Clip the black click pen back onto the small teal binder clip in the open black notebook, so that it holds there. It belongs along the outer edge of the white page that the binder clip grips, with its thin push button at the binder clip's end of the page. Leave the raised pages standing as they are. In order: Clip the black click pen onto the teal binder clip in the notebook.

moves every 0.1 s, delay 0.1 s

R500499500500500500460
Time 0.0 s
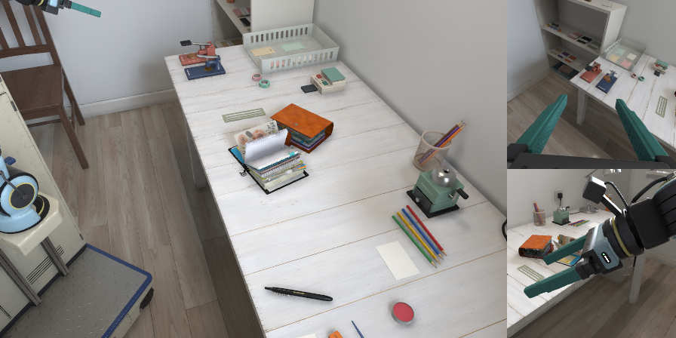C544 R372619556556555562576494435080e331584426

R507501497500501500460
R518504494500503500460
R530508490499504501460
R538510486499505501500
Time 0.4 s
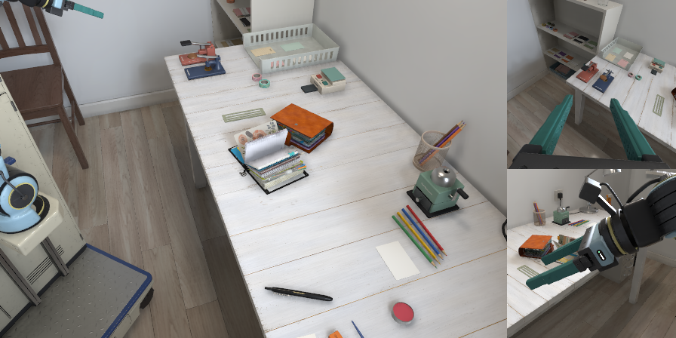C544 R379621553558556559574494433052e331584426

R545511483499507501500
R547512481499507501500
R547513479499507501500
R546513477500507501500
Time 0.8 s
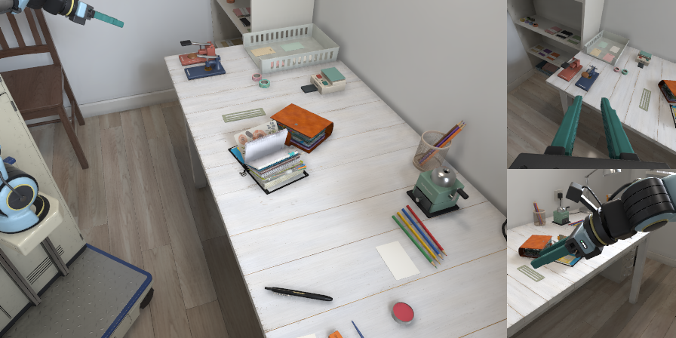C544 R399627545563557552566494425030e332584426

R546513475500507501500
R546512474499507501500
R544512473499507501500
R543513471499507500500
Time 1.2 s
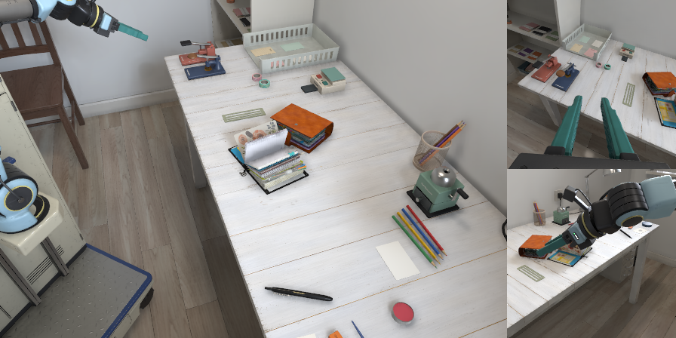C544 R417632535567559546559495420030e333584426

R542513469500507501500
R541512469500507501500
R541512468500507501500
R540512467499507501500
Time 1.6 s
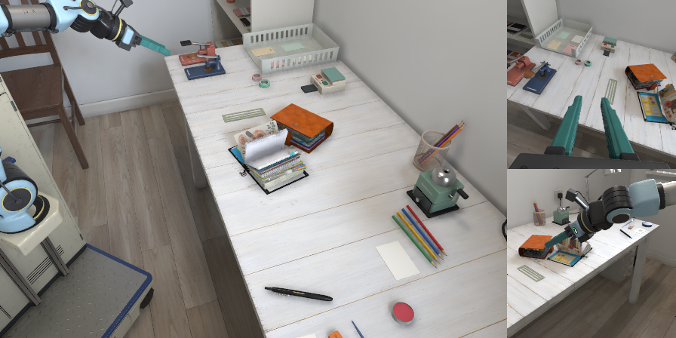C544 R435638522570560538551495414030e335584427

R538512465499507501500
R538512464500507500500
R537512463500507500500
R536511462500507501500
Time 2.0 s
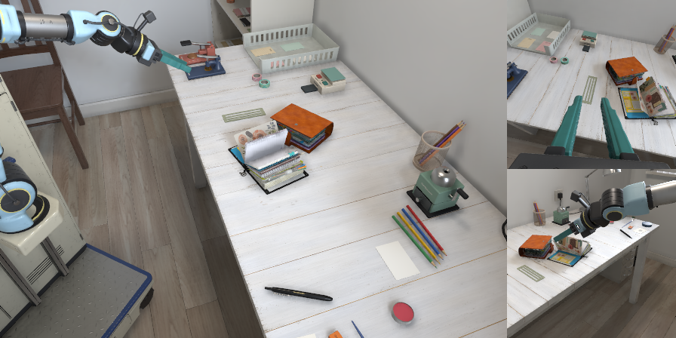C544 R452644506573561530542495409030e339584429

R534511461500507501500
R534511461500507501500
R533511459500506501500
R532510458500506500500
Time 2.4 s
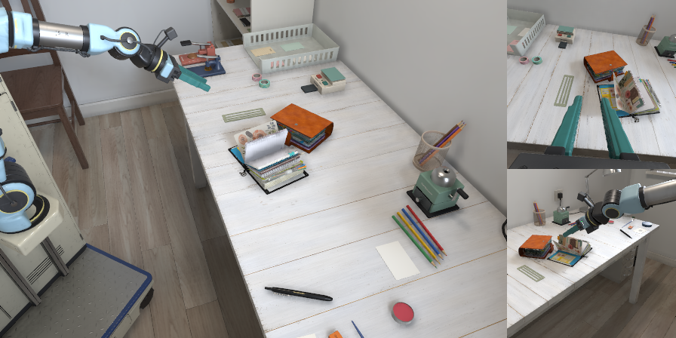C544 R467649489575562523532496405030e344584431

R530508457500506500500
R529507456500506501500
R528506456501507500500
R528504455501507500500
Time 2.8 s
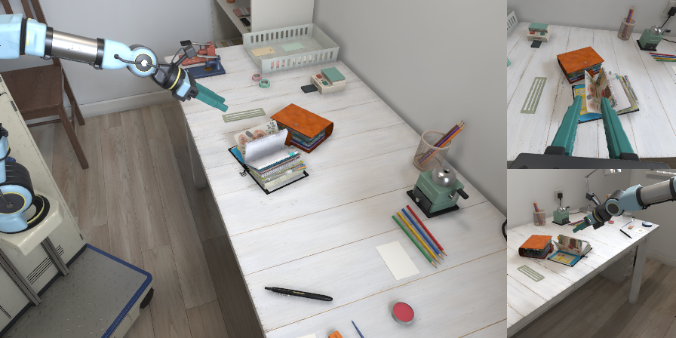C544 R481653470576563516523497403030e350585432

R525503456500506500500
R521503460500505500500
R519503462500504500500
R518505460500505501500
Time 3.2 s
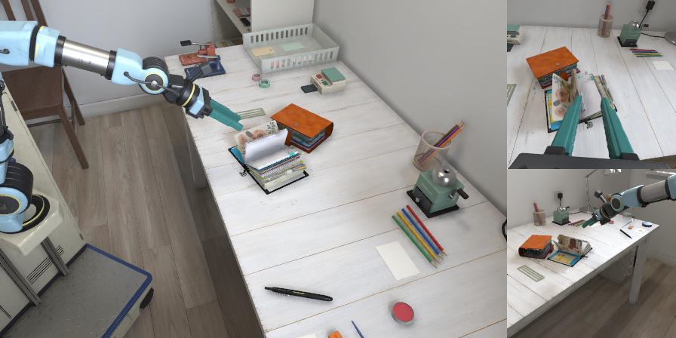C544 R491655452577563510515497401030e357586431

R520508454500506501500
R519511454500505500500
R518513452501505500500
R516515452501505500500
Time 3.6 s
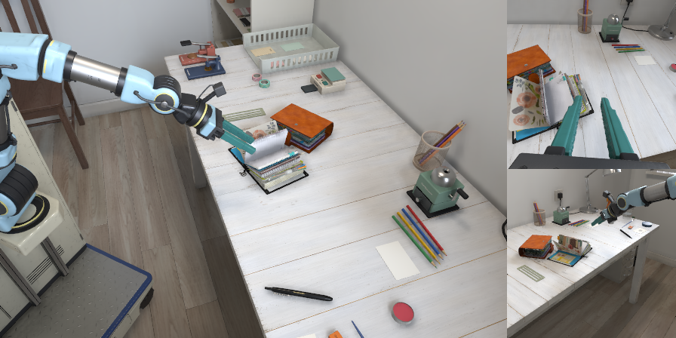C544 R500660429577564504506498400030e367589421

R514517451500505500500
R513516452500505500500e515509474
R512515451500506500500e514510470
R510513449500506500500e512511468
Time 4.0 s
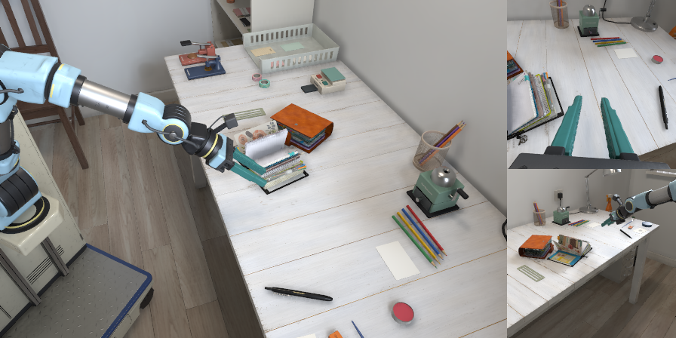C544 R506668408576564498498498400030e374593409

R509511449501505500500e510512467
R508510449501505500500e508513466
R506509448500505499500e506514465
R504509448500505499500e503515465
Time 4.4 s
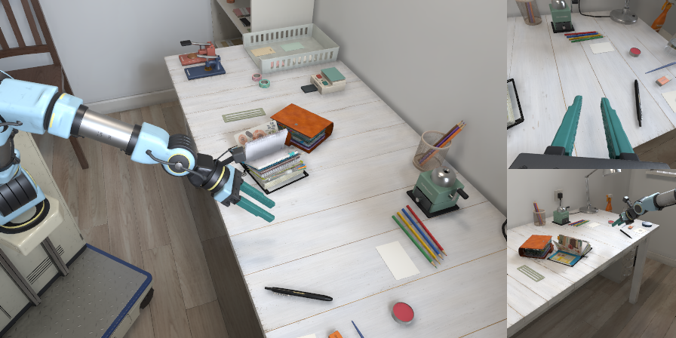C544 R509672388576565493491499400030e377597397

R503509448500505500500
R505511450500505500500
R508514455501504500500
R511517465501503500500
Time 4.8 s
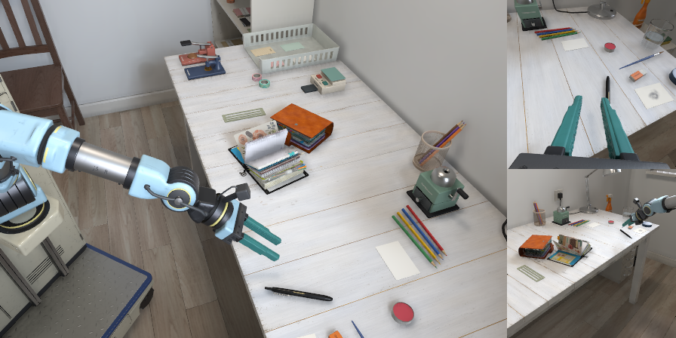C544 R511677365575564488484500401030e379604384

R513518476500502500500
R513516487
R511513494
R507507499
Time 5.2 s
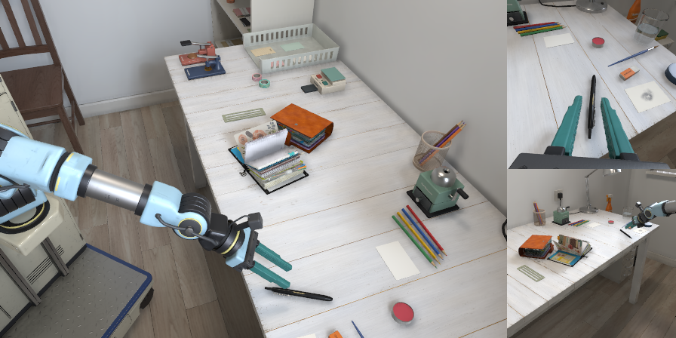C544 R517685356575565486482500402030e385612376

hold
hold
R499499500
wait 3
R499498501
hold
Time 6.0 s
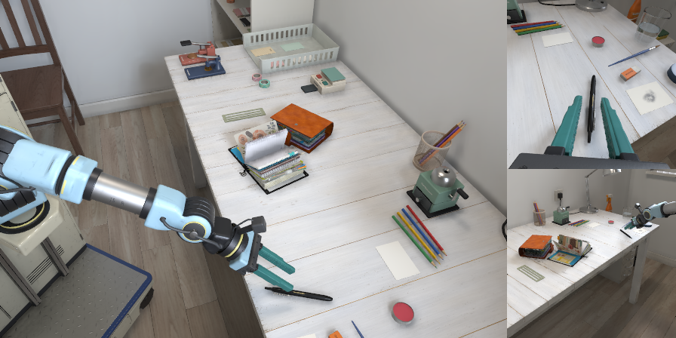C544 R518686356575565486482500402030e386613376

hold
hold
R508505497500501499489
R516512495
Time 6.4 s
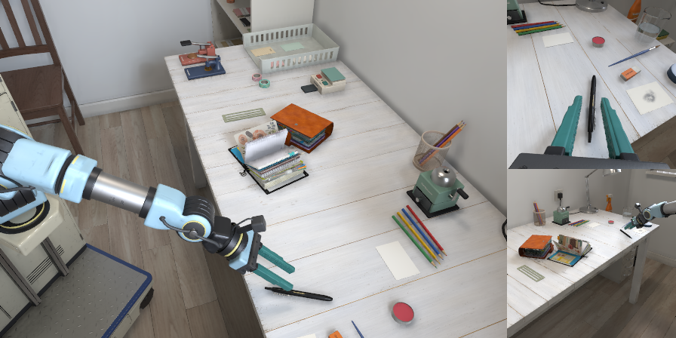C544 R518686356575564486482500402030e386613377

R521516494500501500500e519522491
R522515493
R518514494
R513510497
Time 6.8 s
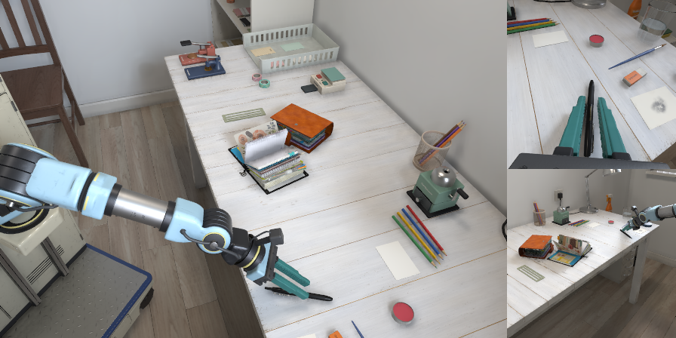C544 R528693353575565485480500402019e394622374

R507507498
R502505499
R500504500
R499502500
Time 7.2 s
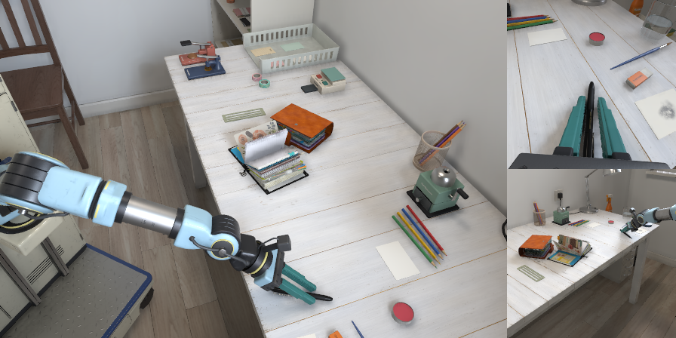C544 R530697352575564485480500402019e398626373

R499501500
hold
hold
hold
R500498500500500500481
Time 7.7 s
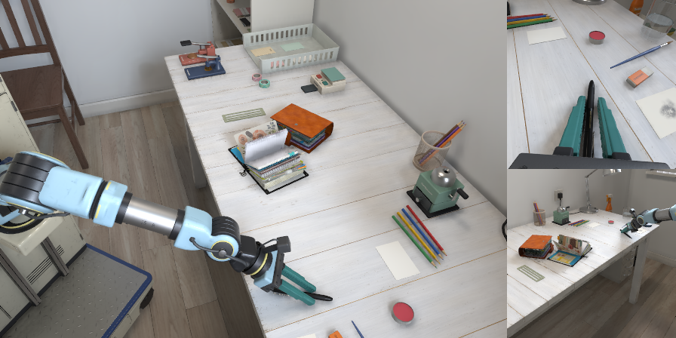C544 R530698352575564485480500402019e398626373

hold
R499499500
hold
R499496501500502500500
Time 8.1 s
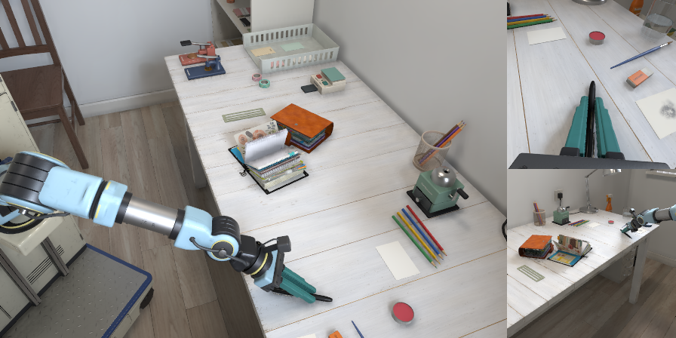C544 R530697352575564485480500402011e398626373

R498489502500504500500
R496485506500508500500
R493488507500513500500
R491491509500516500500
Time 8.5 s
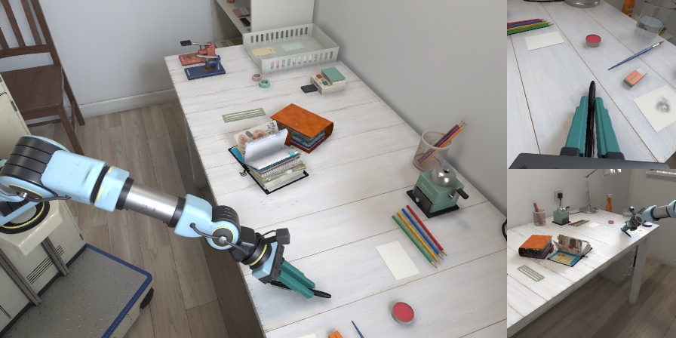C544 R529693354573564479472500404011e398622379

R490494509500517500500
R489495509500518500500
R489497509499518501500
R489497509499518501500
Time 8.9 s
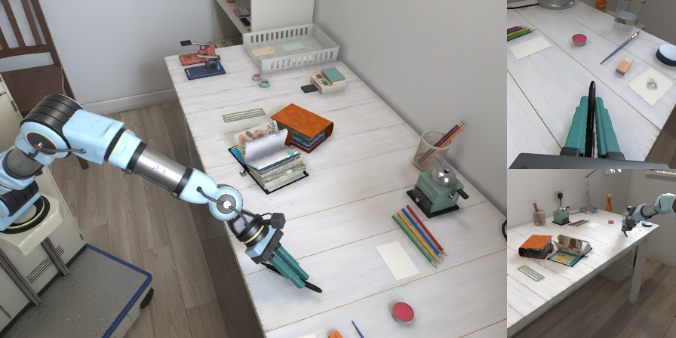C544 R525691358566564461448501414011e402614400

R489497510500519500500
R489497510500519500500
R489498510500518500500
R489499510500518501500
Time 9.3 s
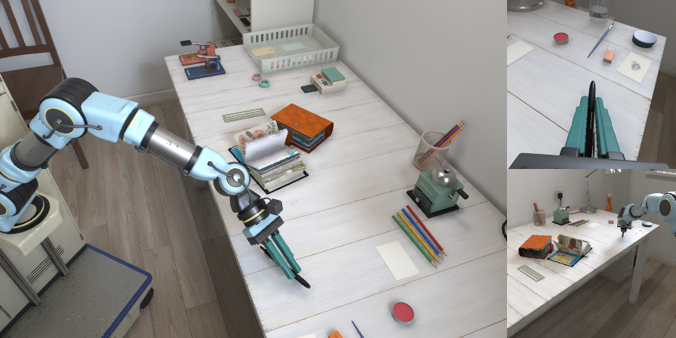C544 R520690363551564443425501434011e406614417

R489499511499518501500
R488499511499518500500
R488499511500518500500
R488501511500518501500
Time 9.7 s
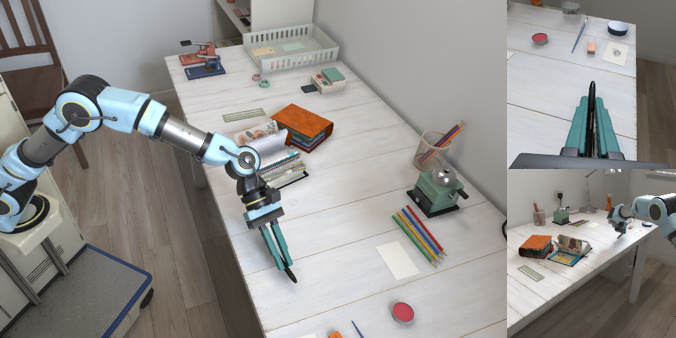C544 R515690367536564432411500454011e409617423

R488502511500518501500
R488501511500517500500
R488500512500517500500
R487500512500518500500
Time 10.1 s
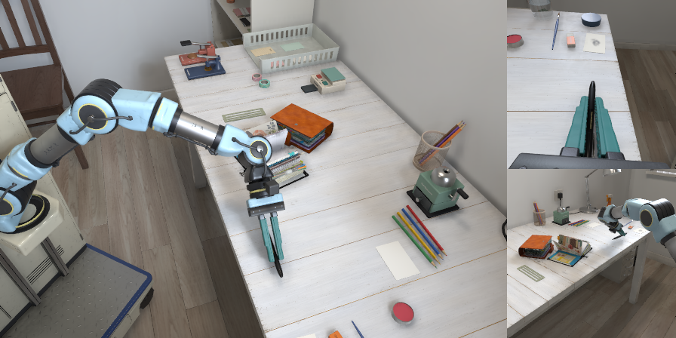C544 R510691373514564425402500482011e415624429

R488500512500518500500
R488501511500518501500
R488502511500517501500
R489503512500516500500
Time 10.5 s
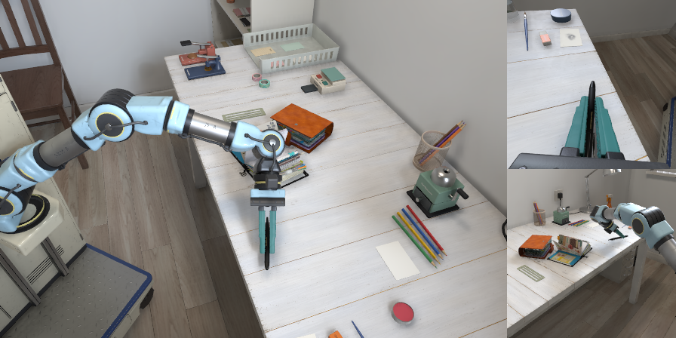C544 R505691377495564424400500506011e419631432

R490506510500514500500
R492508508500511500500
R494507506500508500500
R496506504500505500500
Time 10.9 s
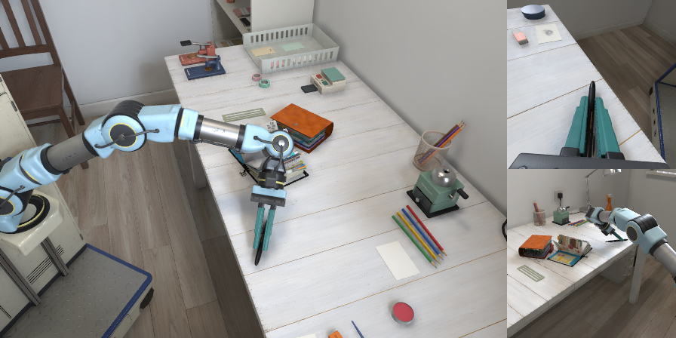C544 R501695382480565426404500526011e425640433

R498506501
R499505499
R500503499
R500501500
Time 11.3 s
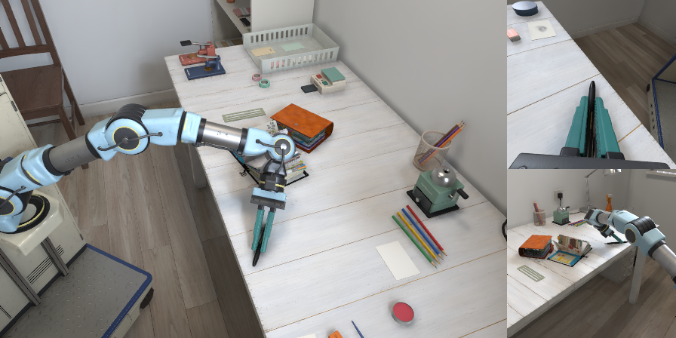C544 R501697382479564426404500528011e425642433

hold
hold
R500501500501500500500
Re501504509
R500502500e500505516
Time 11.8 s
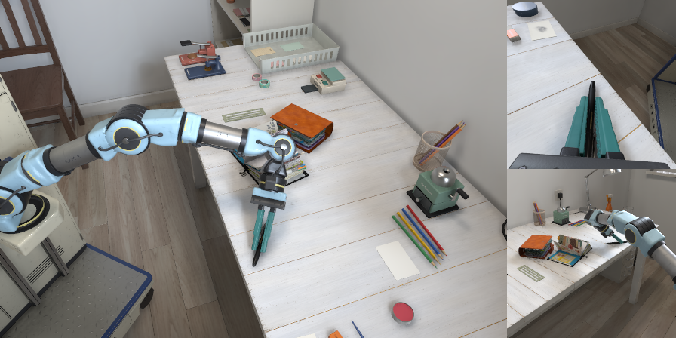C544 R501697382478564426404500528011e426642433

Re500505516
Re501506515
Re501507514
Re501508514
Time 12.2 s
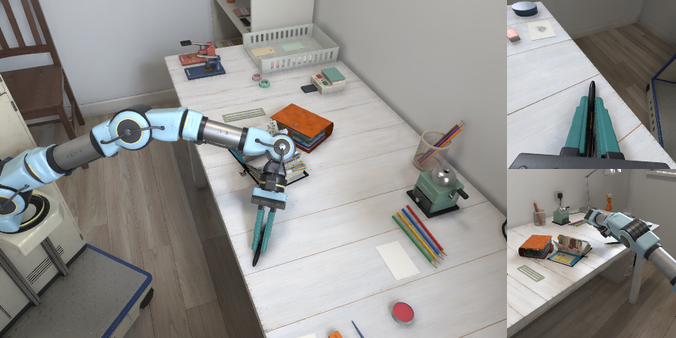C544 R501697382478564426404500528011e426645440

Re501509514
Re501509513
Re501510512
R499502499e502512513
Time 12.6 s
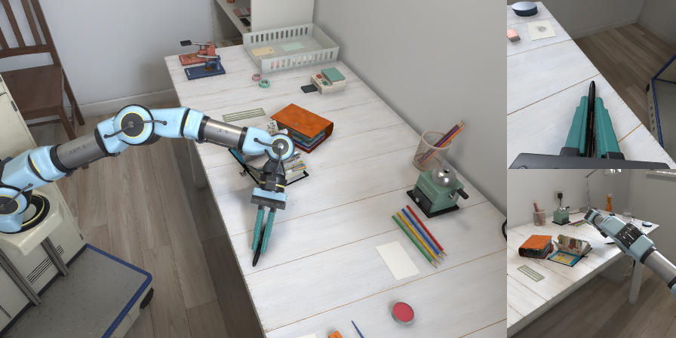C544 R501697382478564426404500528011e426650447

Re502513512
R499502499500500500520e502513510
Re502510506
R500499499
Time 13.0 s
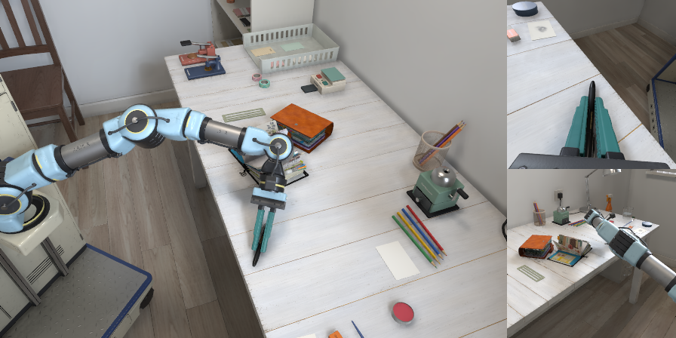C544 R501697382478564426404500528013e427654451

R499491499500499500500
R499480499500498500500
R501475498499493500500
R502478496498487500500
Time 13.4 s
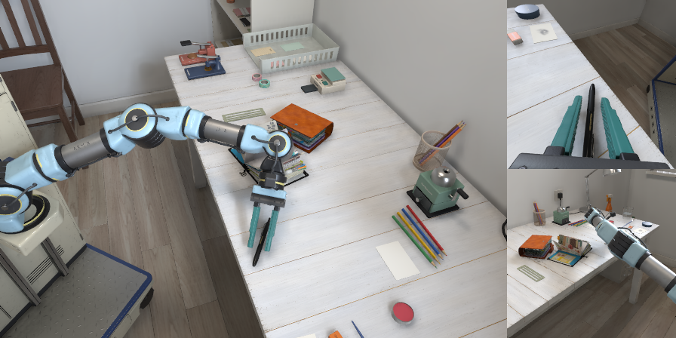C544 R501692382480564426403500525031e425650452

R502485497498483500500
R502492497498482500500e479478528
R502497497498482499500
R503499497497481499500
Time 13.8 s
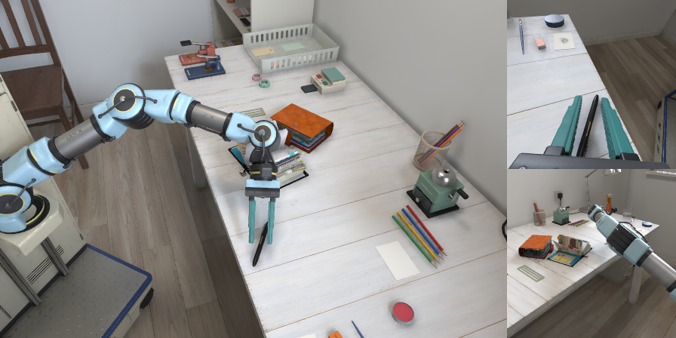C544 R502687380497562422400500504031e419643461

R503499497497481499500
R503499498498481499500
R502499498498481499500
R502500498498481498500
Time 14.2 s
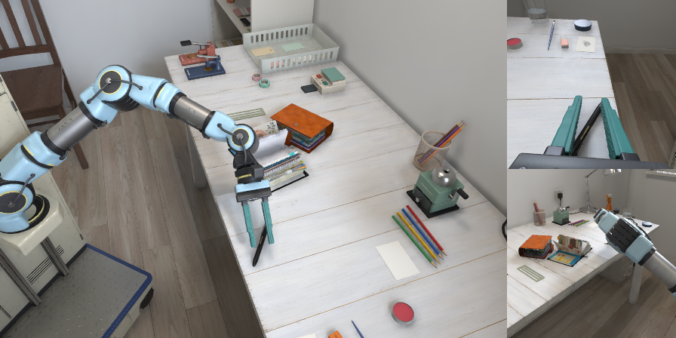C544 R503687379520559422403501475031e410633468

R503500499499482498500
R503499499499482498500
R503499498499481498500
R502500499499481499500
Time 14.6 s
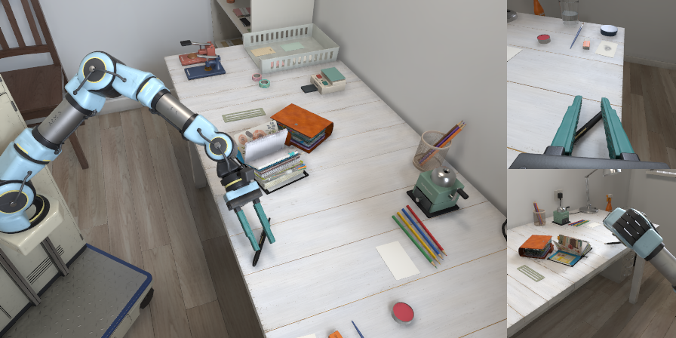C544 R505687378543556429414502449031e403624467

R502499499499481499500
R502499500499481498500
R502499499500482498500
R502500500500482499500
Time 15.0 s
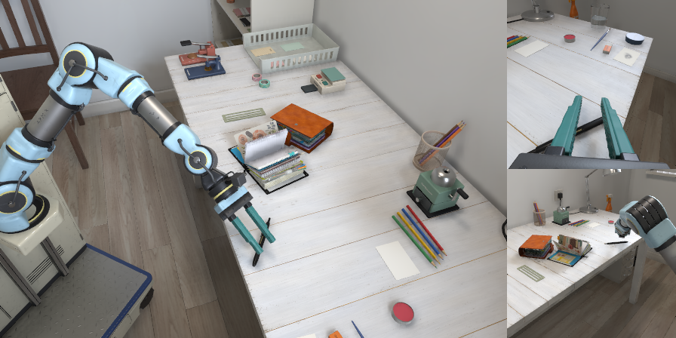C544 R506687378562554444432502427031e398614459

R501499500500481499500
R501499501500481499500
R500499500501481499500
R500499501501481499500e487485443
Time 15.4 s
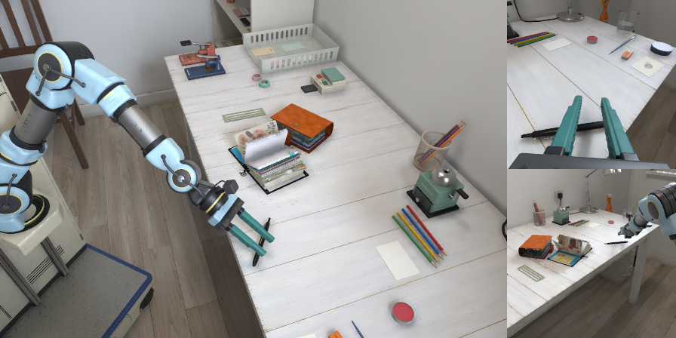C544 R507687378576553463455503411031e393604441

R500498501501481499500
R500499501501481499500
R499499500501480499500
R499500500501480500500
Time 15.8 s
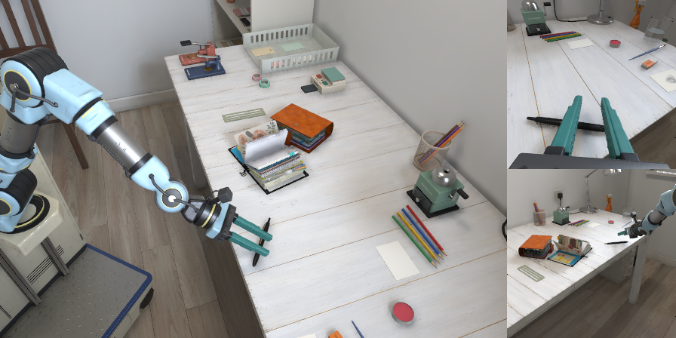C544 R507687379585552489485504401031e388600415

R499500500501481500500
R499502500501481500500
R498502500501481500500
R498501500500481501500
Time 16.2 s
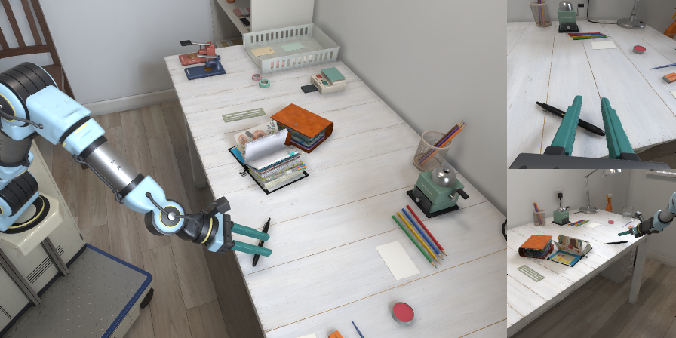C544 R507688379585552512511505401031e388602406

R497500501500481501500
R497500500500481501500
R497500500500481500500
R497501500500482500500
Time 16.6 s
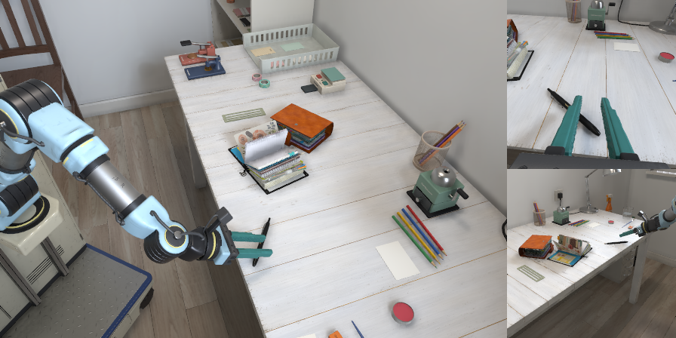C544 R506688380577553535539505408031e393606399

R497500500500482501500
R496500500500481501500
R496500500500481501500
R496500499500481501500
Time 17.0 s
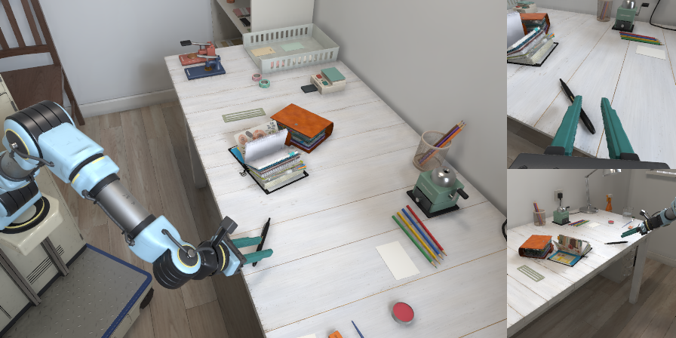C544 R504689380561554558566506425031e400617391

R496500499500481501500
R495501499500481501500
R495500499499482501500
R496500500499482500500
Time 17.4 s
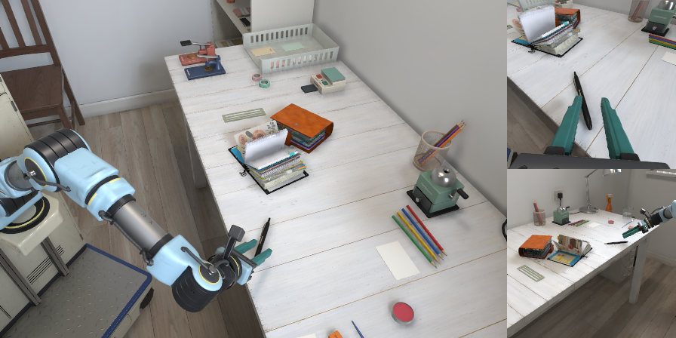C544 R502689379544555571582507444031e406626385

R496500500500484500500
R496500499500486501500
R497499499499489500500
R498500499500492500500
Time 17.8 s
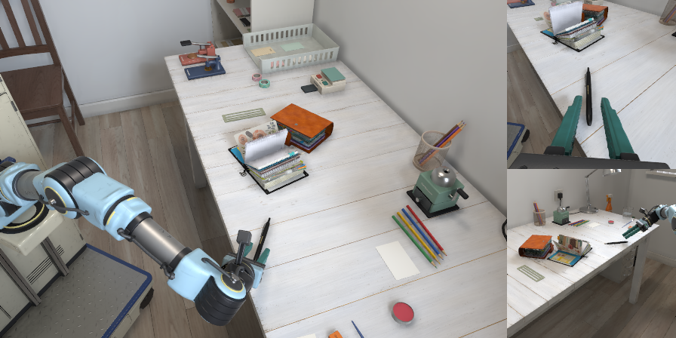C544 R501690379525557578594507465031e412639380

R498500499500495500500
hold
hold
R500500501500500500488
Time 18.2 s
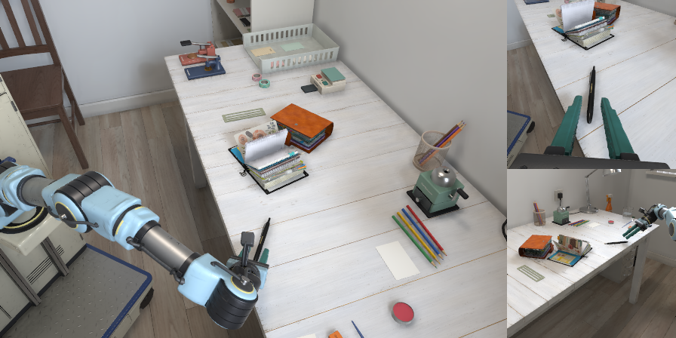C544 R500690378518557580596507473031e414645378

R500504503500501500500
R500509506
R500509507500502500500
R501509505
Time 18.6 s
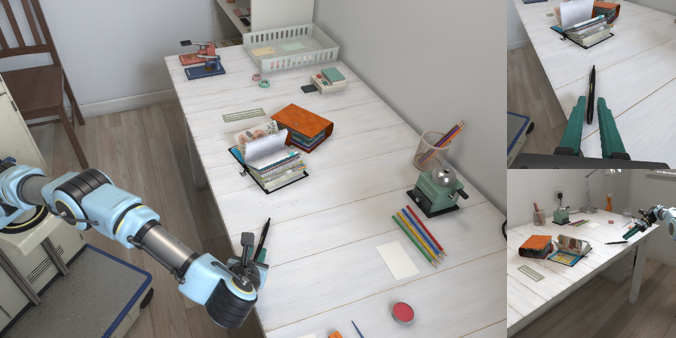C544 R500692380519557580596507472019e414644379

R500508503
R500507502
R499504501
R499503500
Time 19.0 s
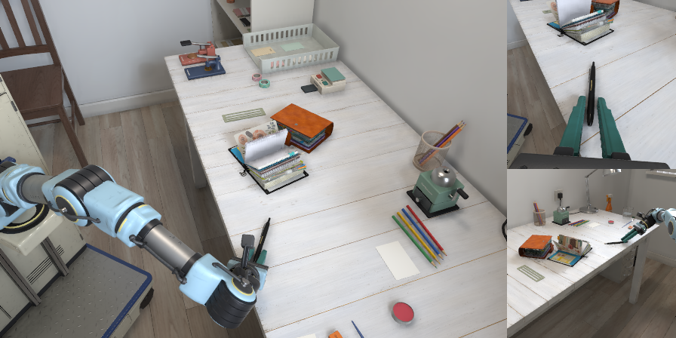C544 R501696381520557579595507471019e415643380

hold
hold
hold
R499499500501500500481
hold
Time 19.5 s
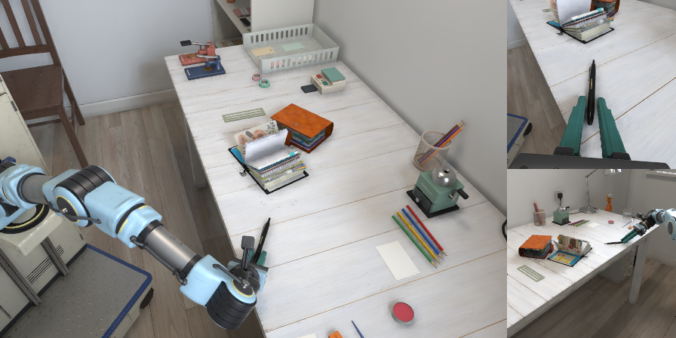C544 R500697381520557580595507471019e415643380

hold
hold
hold
hold
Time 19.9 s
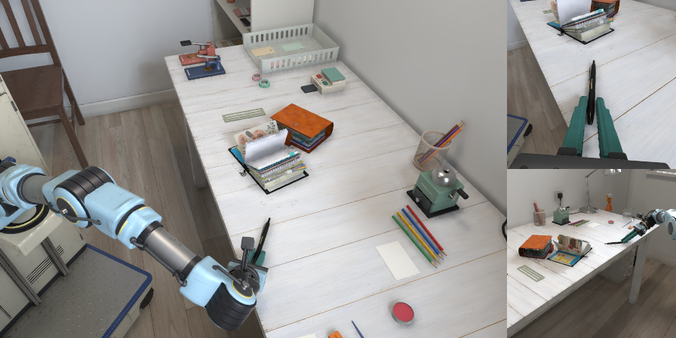C544 R500697381520557580595508471012e415643380

hold
hold
R500493501
R500483502
R502472507500502500500
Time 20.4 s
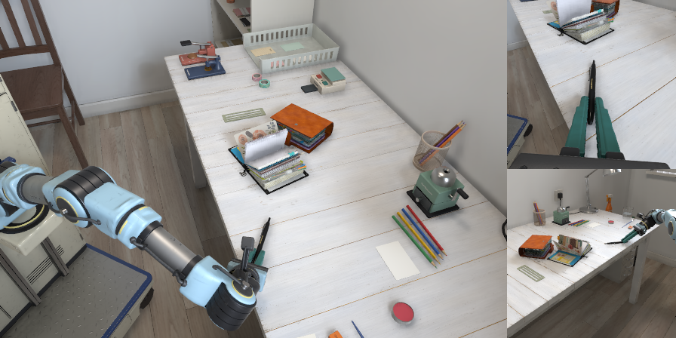C544 R500696381520557580595508471011e415643380

R506465515501505501500
R510465526502508502500
R514471535503511503500
R517479541504513504500
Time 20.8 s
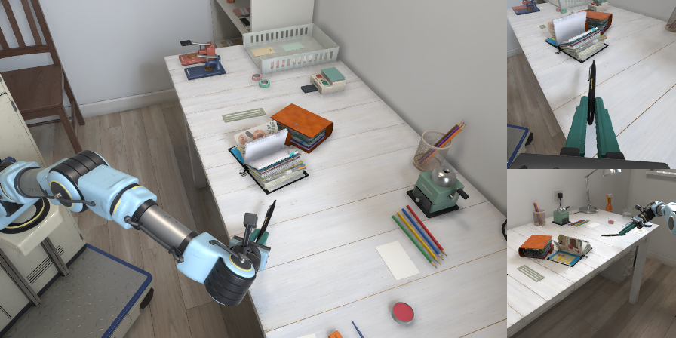C544 R503683388524556579593510464011e412635385

R519488544505515504500
R520494545505516504500
R520496546505516504500e491478526
R519497546505516504500
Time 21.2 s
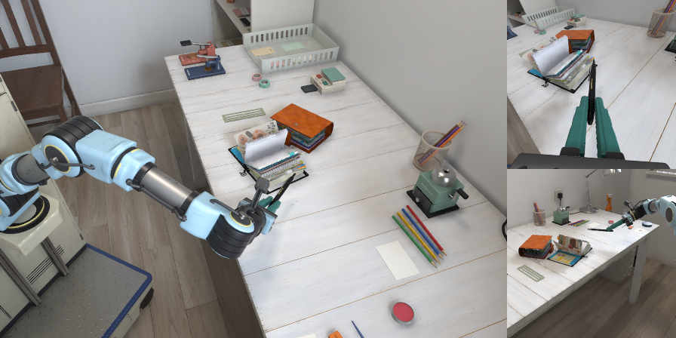C544 R512677407538552576582518446011e409623398

R519497545505516504500
R517498544504515504500
R511501544503512503500
R504504541503509502500
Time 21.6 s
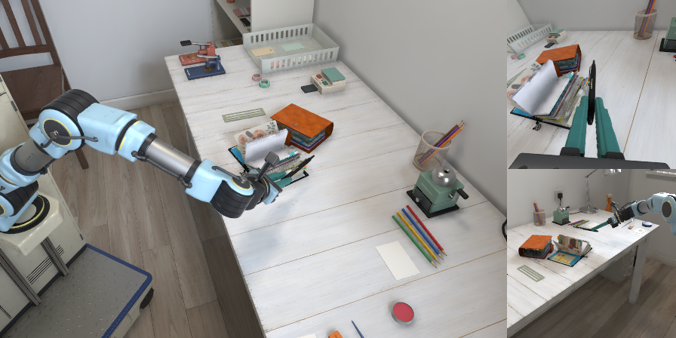C544 R520677427552550569566528430011e406616410

R497507534502505501500
R494507526
R494506519
R495504512
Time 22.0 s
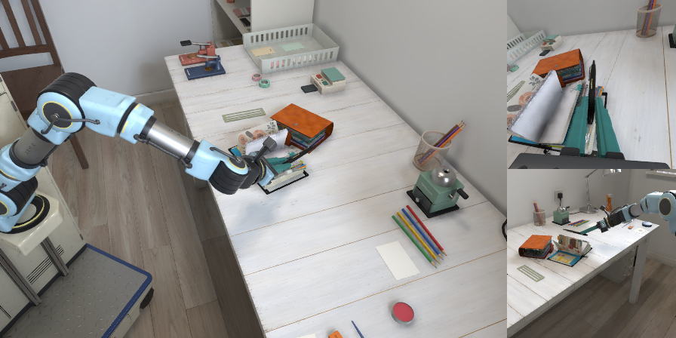C544 R521680442557549566559531426011e404612417

R497501505
R499499501500500500500
hold
hold
R496501502
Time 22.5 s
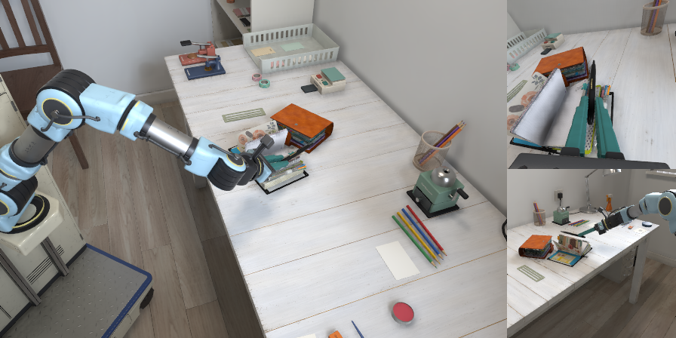C544 R520681445557549566559531426011e403611419

R493504504
R493505504
R496506503500501500500
R497505501
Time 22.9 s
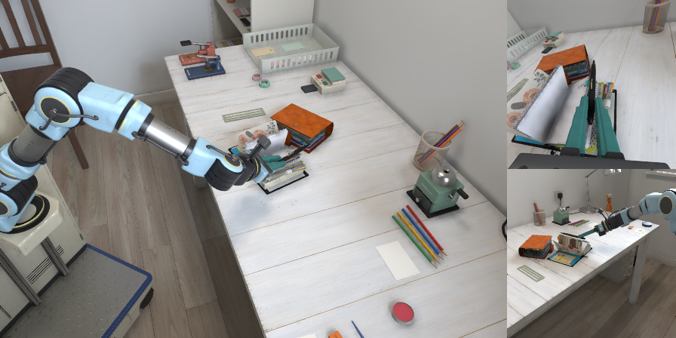C544 R517682446557549566559531426011e402610419

R497503500
R497500498
R497500497
R496500497
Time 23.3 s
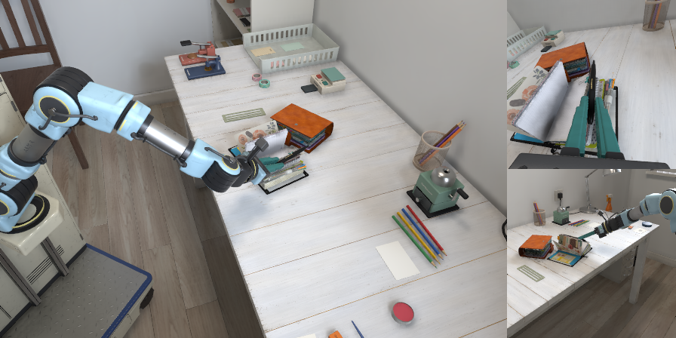C544 R516684447558549565559531425011e402610419

R496499498
R497499498
R498499498
R498499498
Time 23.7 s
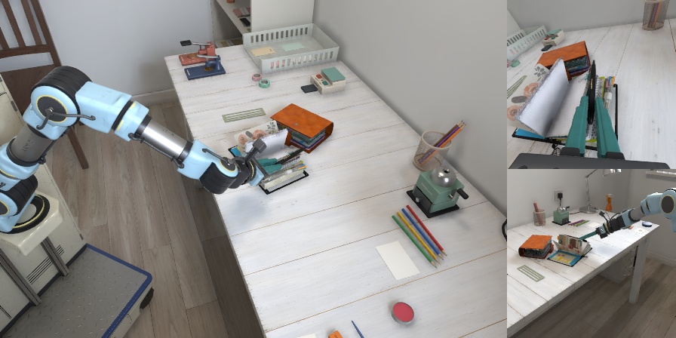C544 R515684446558549565559531425011e401609418

hold
hold
hold
hold
R500499500500500500510
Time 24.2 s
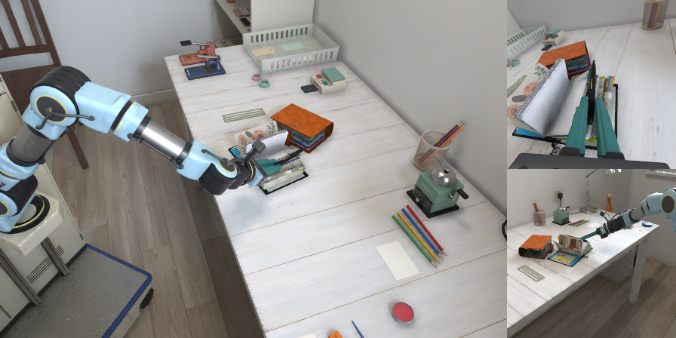C544 R515685445558549566559531425011e401609418

R500499500500500500505
R499497500
R499489496
R498480492
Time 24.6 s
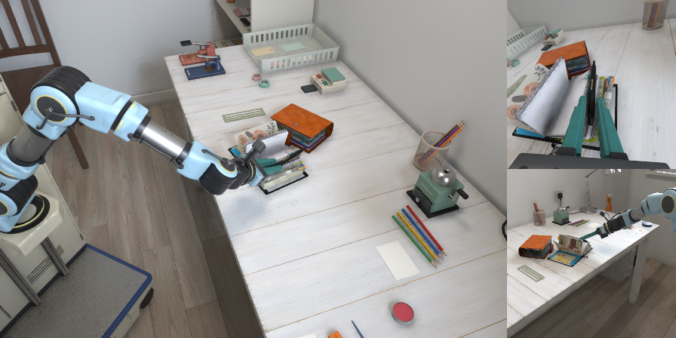C544 R515684445557549566559531425016e401609418

R492472486
R487468482
R485468481
R485471483
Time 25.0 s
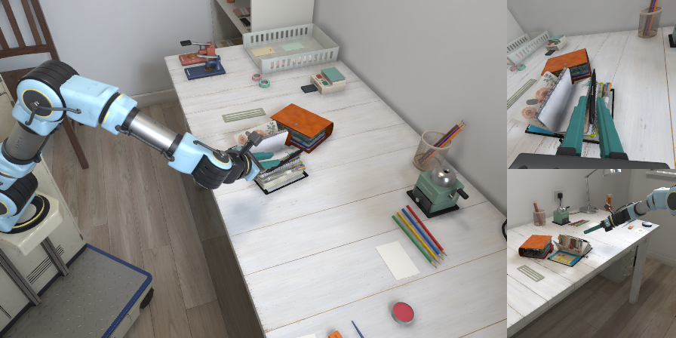C544 R511671438558549565559531425016e393603417

R487476486
R491482489
R495489495
hold
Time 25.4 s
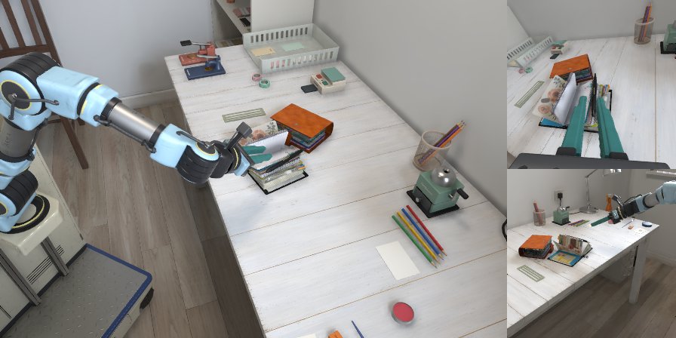C544 R506663433558549565559531425016e389600416

hold
hold
hold
hold
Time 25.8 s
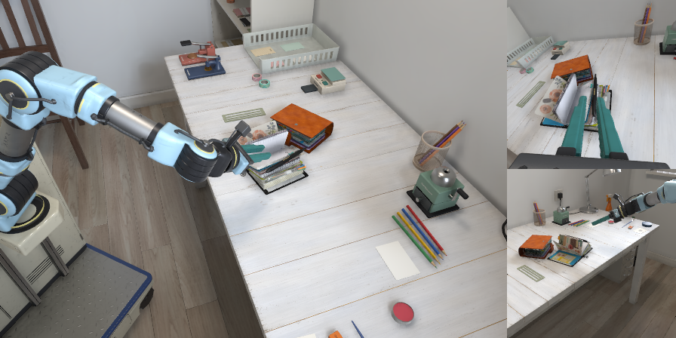C544 R506662433557549565559531425016e388600416

hold
hold
hold
hold
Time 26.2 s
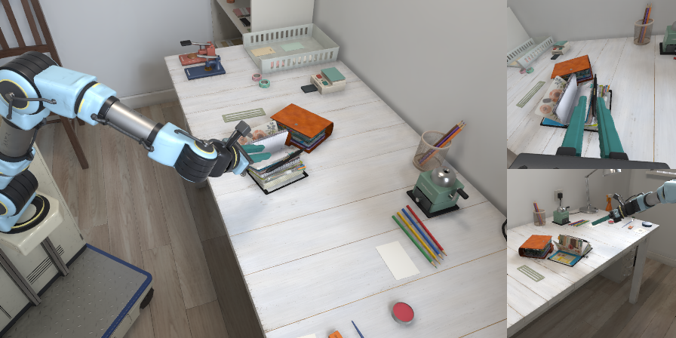C544 R506662433557549566559531425016e388600416

done
